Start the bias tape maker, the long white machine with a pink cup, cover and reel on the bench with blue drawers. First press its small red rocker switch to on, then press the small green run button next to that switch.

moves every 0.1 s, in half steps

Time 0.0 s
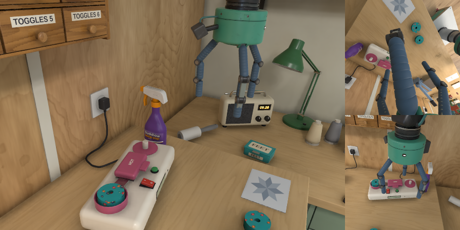C526 R536559387500600500589500455128e569435274

hold
R486508496500498500500
R467522493500496500500
R447540488500492500500
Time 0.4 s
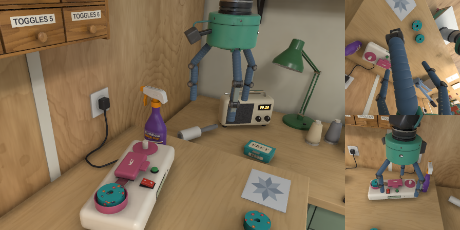C526 R531562386500600500590500457128e567436274

R435552486500490500500
R432562484500488500500
R432570484500488500500
R440578485500488502500
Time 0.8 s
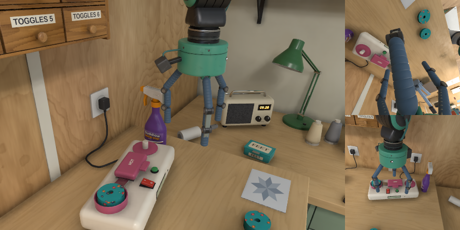C526 R517576382501600499594499465128e560440278

R445580488502488502500
R451582489502488502500
R457588490500488502500
R467578493500490502500
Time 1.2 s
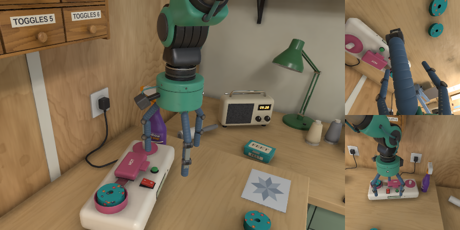C526 R508592380500600500596499473128e553448284

R479558495502494500500
R489532494502496500500
hold
hold
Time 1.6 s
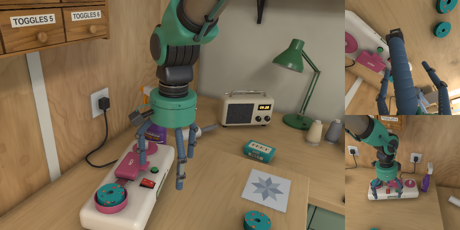C526 R505601379501600500597499476128e550451286

hold
hold
hold
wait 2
R502498500
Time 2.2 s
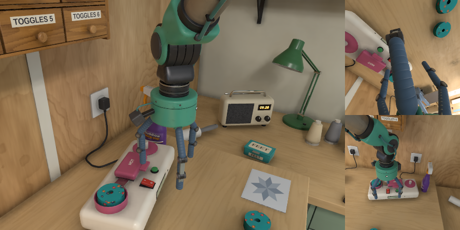C526 R505600379500600500597500476128e550451286

hold
hold
R500502500
R498518500
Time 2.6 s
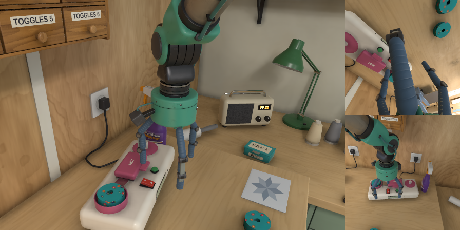C526 R505600379500600500597500476128e550451286

R498536498
R499548496
R500546498
R500540500
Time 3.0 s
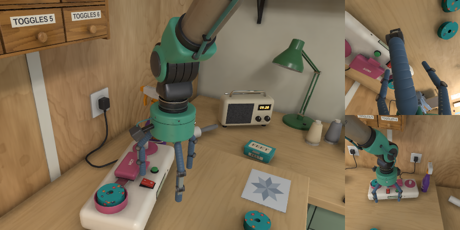C526 R505610379500600500597500476128e548455289

R502532500
R500520498
R500516498
hold
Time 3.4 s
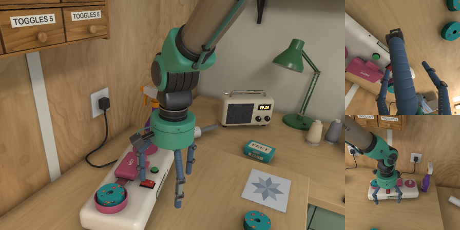C526 R505614379499600500597501476128e547457291

hold
hold
R502486500
R505466507
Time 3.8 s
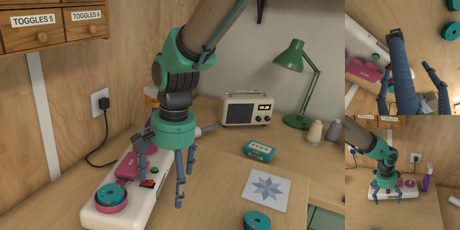C526 R505613379500600500597500476128e548457291

R513454524
R524456542500502500500
R529474553
R529486553
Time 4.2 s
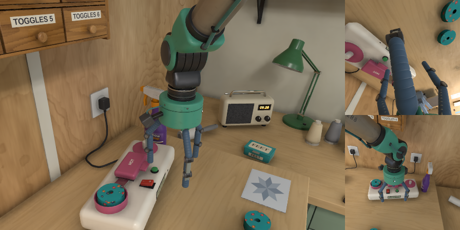C526 R509605387500600500597500475128e551456292

R521498535
R513502522
R505502509
hold
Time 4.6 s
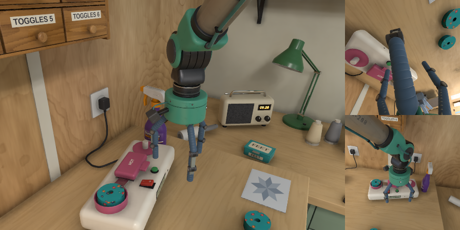C526 R512606392500600500597500475128e552458296

hold
R500498498
hold
hold
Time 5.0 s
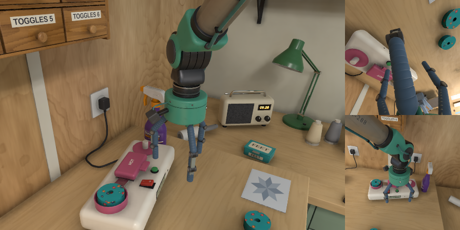C526 R512606392500600500597500475128e552458295

hold
hold
hold
hold
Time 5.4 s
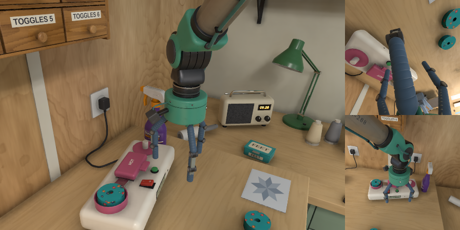C526 R512606392500600500597500475128e552458295

hold
hold
hold
hold
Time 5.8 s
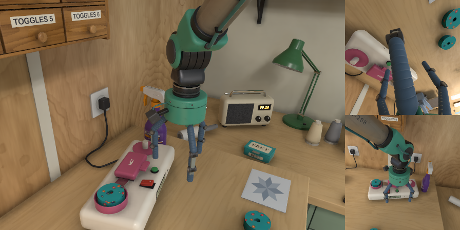C526 R512606392500600500597500475128e552458295

hold
hold
hold
hold
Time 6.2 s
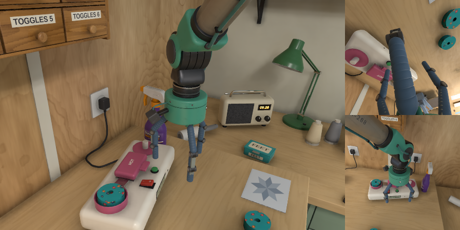C526 R512606392500600500597500475128e552458295

hold
hold
hold
hold
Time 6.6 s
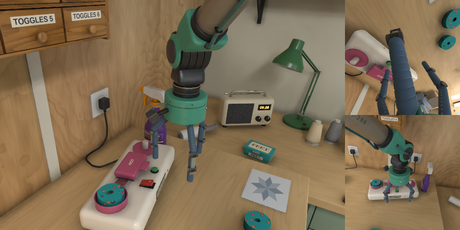C526 R512606392500600500597500475128e552458295

hold
hold
hold
hold
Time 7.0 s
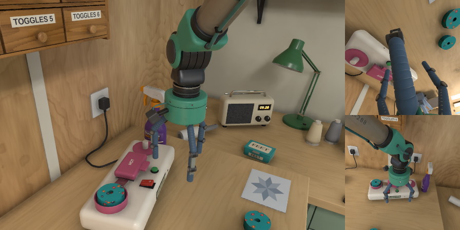C526 R512606392500600500597500475128e552458295

hold
hold
hold
hold
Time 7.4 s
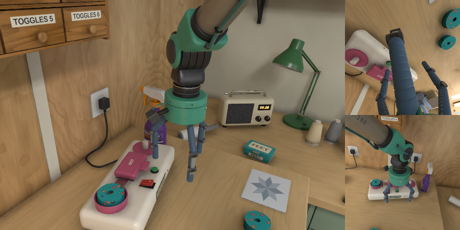C526 R512606392500600500597500475128e552458295

hold
hold
hold
hold
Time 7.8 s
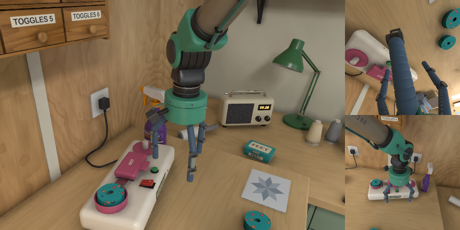C526 R512606392500600500597500475128e552458295

hold
hold
hold
hold
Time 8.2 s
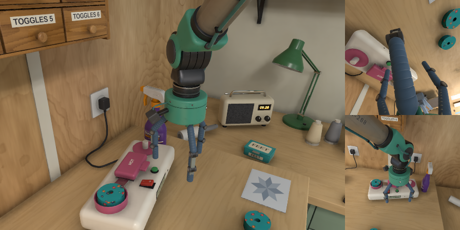C526 R512606392500600500597500475128e552458295

hold
hold
hold
hold
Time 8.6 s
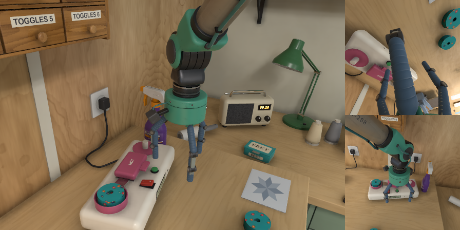C526 R512606392500600500597500475128e552458295

hold
hold
hold
hold
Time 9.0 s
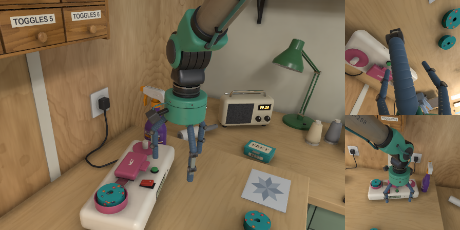C526 R512606392500600500597500475128e552458295

hold
hold
hold
hold
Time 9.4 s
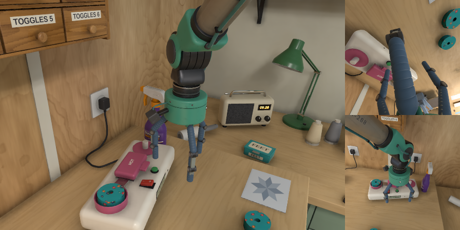C526 R512606392500600500597500475128e552458295

hold
hold
hold
hold
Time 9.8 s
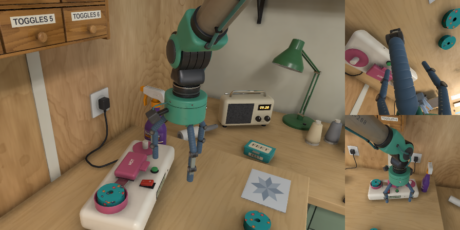C526 R512606392500600500597500475128e552458295

hold
hold
hold
hold
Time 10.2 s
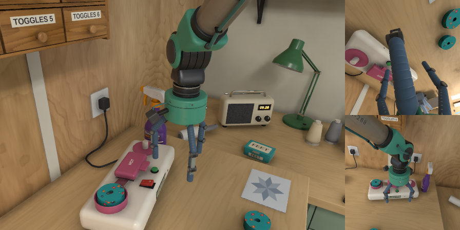C526 R512606392500600500597500475128e552458295

hold
hold
hold
hold
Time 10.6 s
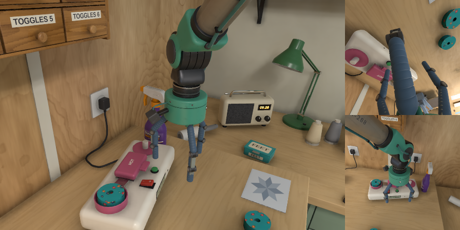C526 R512606392500600500597500475128e552458295

hold
hold
hold
hold
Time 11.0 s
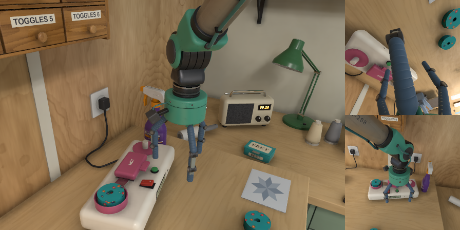C526 R512606392500600500597500475128e552458295

hold
hold
hold
hold
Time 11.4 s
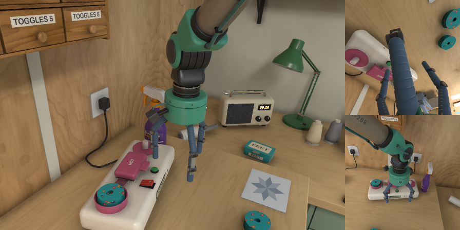C526 R512606392500600500597500475128e552458295

hold
hold
hold
hold
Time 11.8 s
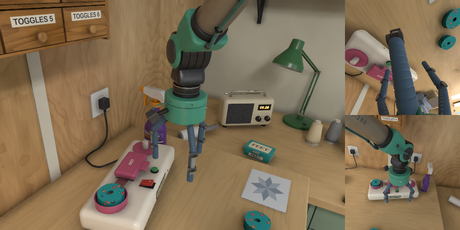C526 R512606392500600500597500475128e552458295

hold
hold
hold
hold
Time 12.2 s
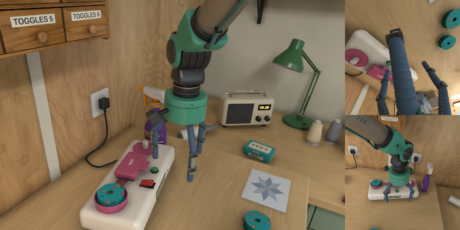C526 R512606392500600500597500475128e552458295

hold
hold
hold
hold
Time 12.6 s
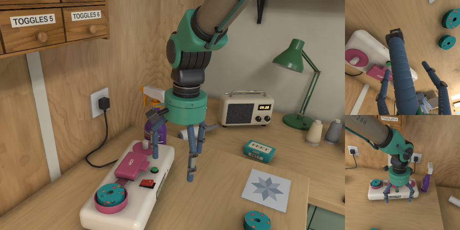C526 R512606392500600500597500475128e552458295

hold
hold
hold
hold
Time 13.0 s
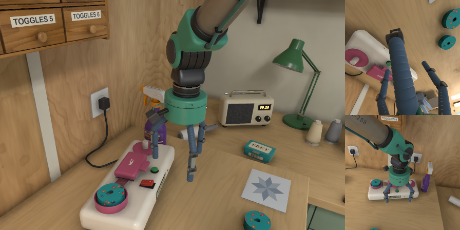C526 R512606392500600500597500475128e552458295

hold
hold
hold
hold
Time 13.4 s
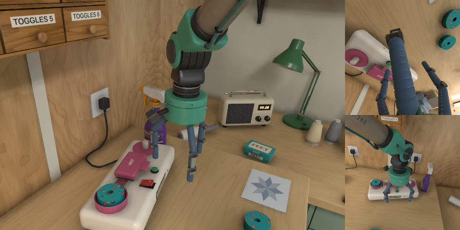C526 R512606392500600500597500475128e552458295

hold
hold
hold
hold
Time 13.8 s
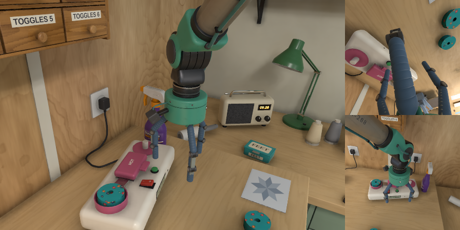C526 R512606392500600500597500475128e552458295

hold
hold
hold
hold
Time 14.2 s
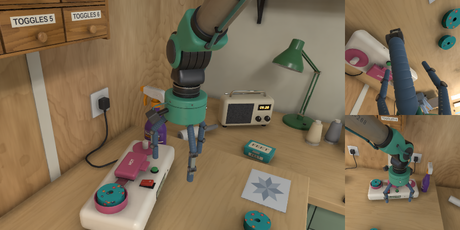C526 R512606392500600500597500475128e552458295

hold
hold
hold
hold
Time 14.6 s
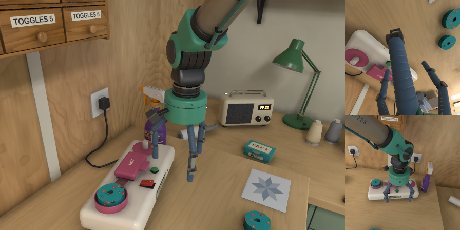C526 R512606392500600500597500475128e552458295

hold
hold
hold
hold
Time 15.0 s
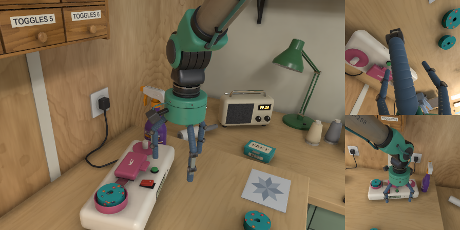C526 R512606392500600500597500475128e552458295

hold
hold
hold
hold
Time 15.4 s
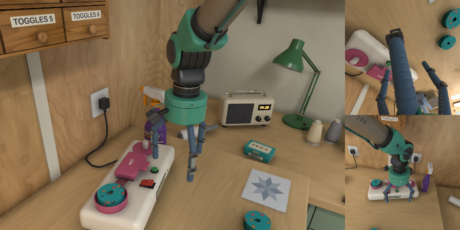C526 R512606392500600500597500475128e552458295

hold
hold
hold
hold
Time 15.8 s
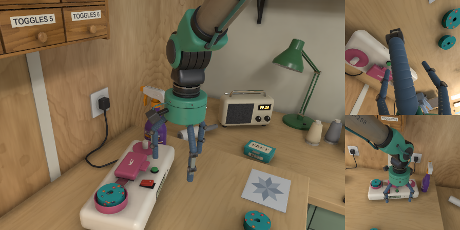C526 R512606392500600500597500475128e552458295

hold
hold
hold
hold
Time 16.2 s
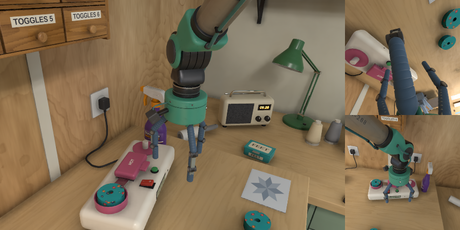C526 R512606392500600500597500475128e552458295

hold
hold
hold
hold
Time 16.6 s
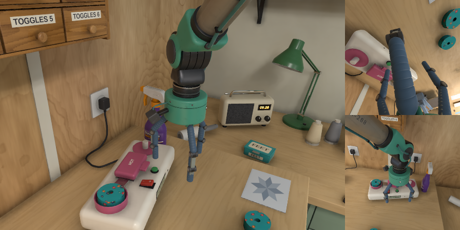C526 R512606392500600500597500475128e552458295

hold
hold
hold
hold
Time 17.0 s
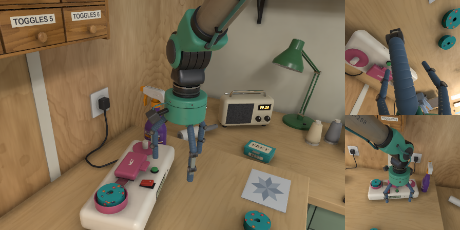C526 R512606392500600500597500475128e552458295

hold
hold
hold
hold
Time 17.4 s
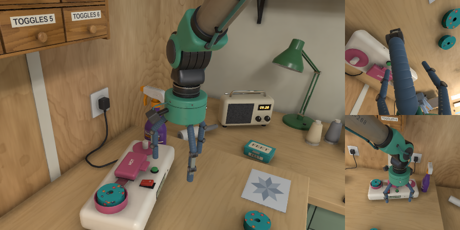C526 R512606392500600500597500475128e552458295

hold
hold
hold
hold
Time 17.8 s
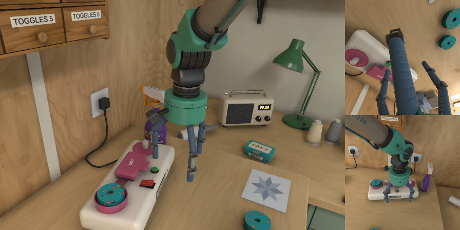C526 R512606392500600500597500475128e552458295

hold
hold
hold
hold
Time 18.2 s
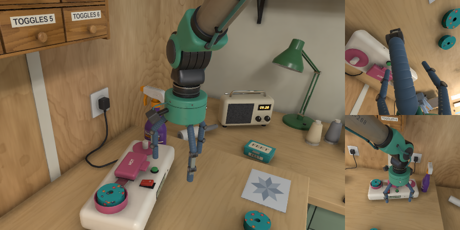C526 R512606392500600500597500475128e552458295

hold
hold
hold
hold
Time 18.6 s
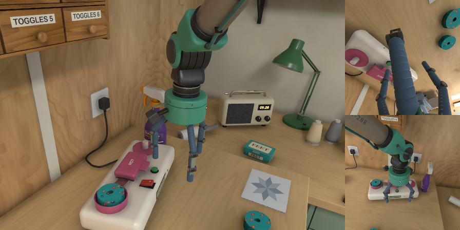C526 R512606392500600500597500475128e552458295

hold
hold
hold
hold
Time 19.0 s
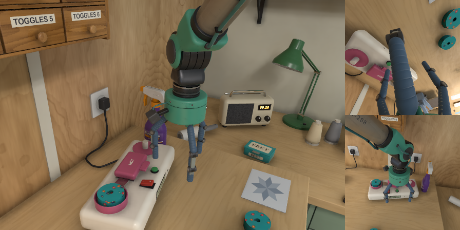C526 R512606392500600500597500475128e552458295

hold
hold
hold
hold
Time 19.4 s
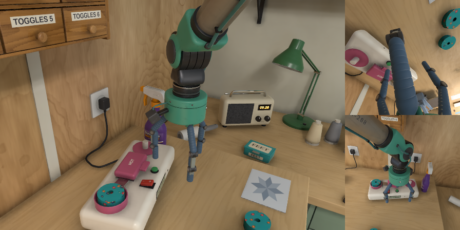C526 R512606392500600500597500475128e552458295

hold
hold
hold
hold
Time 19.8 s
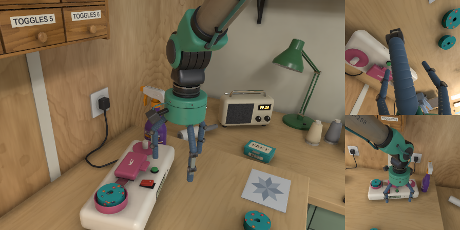C526 R512606392500600500597500475128e552458295

hold
hold
hold
hold
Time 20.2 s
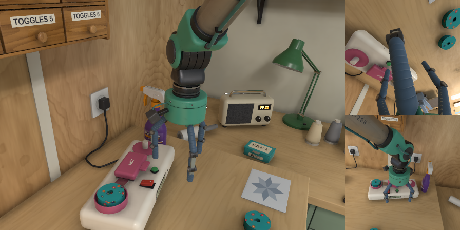C526 R512606392500600500597500475128e552458295

hold
hold
hold
hold
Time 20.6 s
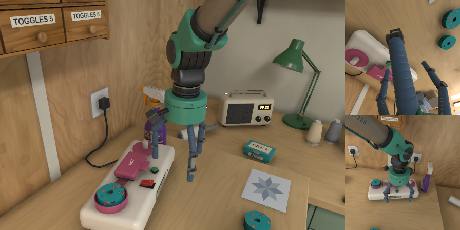C526 R512606392500600500597500475128e552458295

hold
hold
hold
R498520502
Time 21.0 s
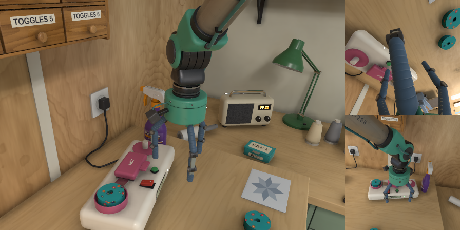C526 R512606392500600500597500475128e552458295

R498540502
R498546502
R500532500
R500522498
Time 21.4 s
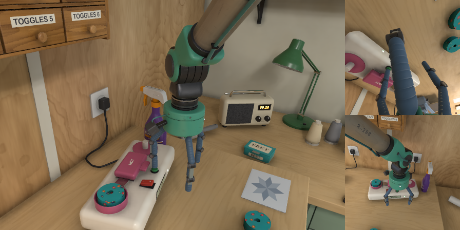C526 R512614392500600500597500475128e550462299

R500518500
R500508500
hold
hold
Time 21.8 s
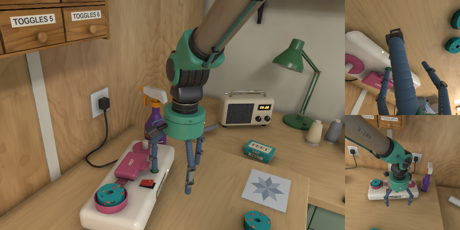C526 R512616392499600501597501475128e550463299

hold
R502482500
R502456500
R504424499
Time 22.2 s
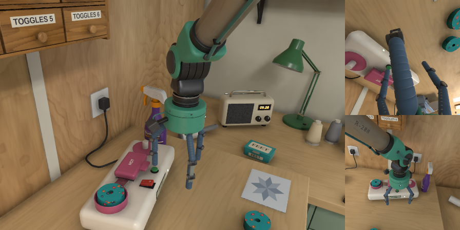C526 R512612393499600500597501475128e551461298

R510406498
R521396495
R529402492
R530422490
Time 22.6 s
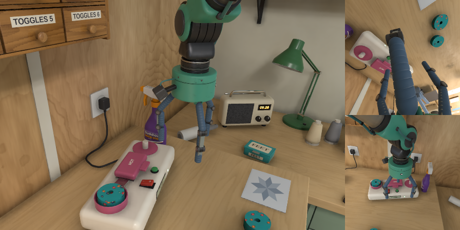C526 R517589391499600501597501475128e556450289

R527446492
R517472496
hold
hold
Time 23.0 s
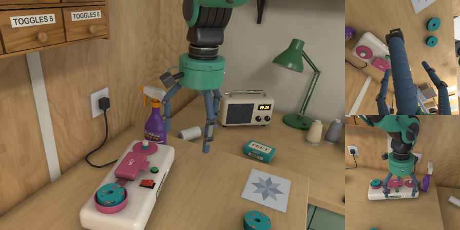C526 R519584391500600500597500475128e558447286

hold
hold
hold
hold
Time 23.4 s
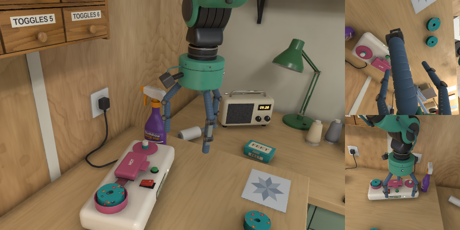C526 R519584391500600500597500475128e558447286

hold
hold
hold
hold
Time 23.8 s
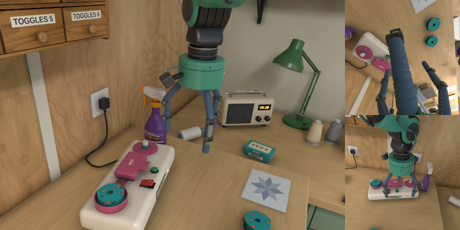C526 R519584391500600500597500475128e558447286

hold
hold
hold
hold
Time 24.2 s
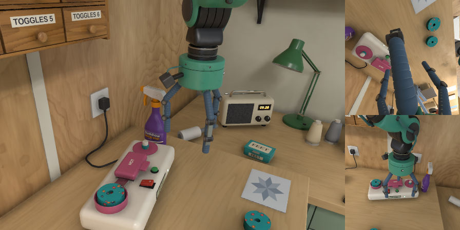C526 R519584391500600500597500475128e558447286

hold
hold
hold
hold
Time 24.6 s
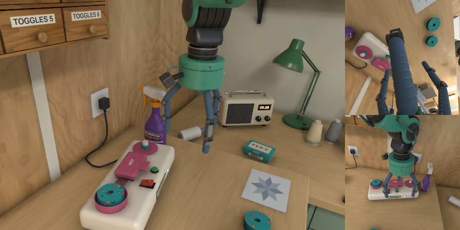C526 R519584391500600500597500475128e558447286

hold
hold
hold
hold
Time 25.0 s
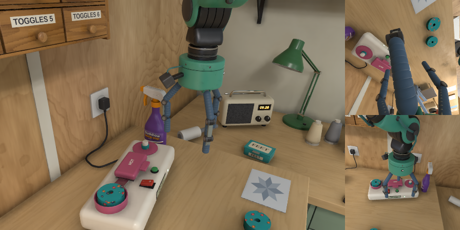C526 R519584391500600500597500475128e558447286

done
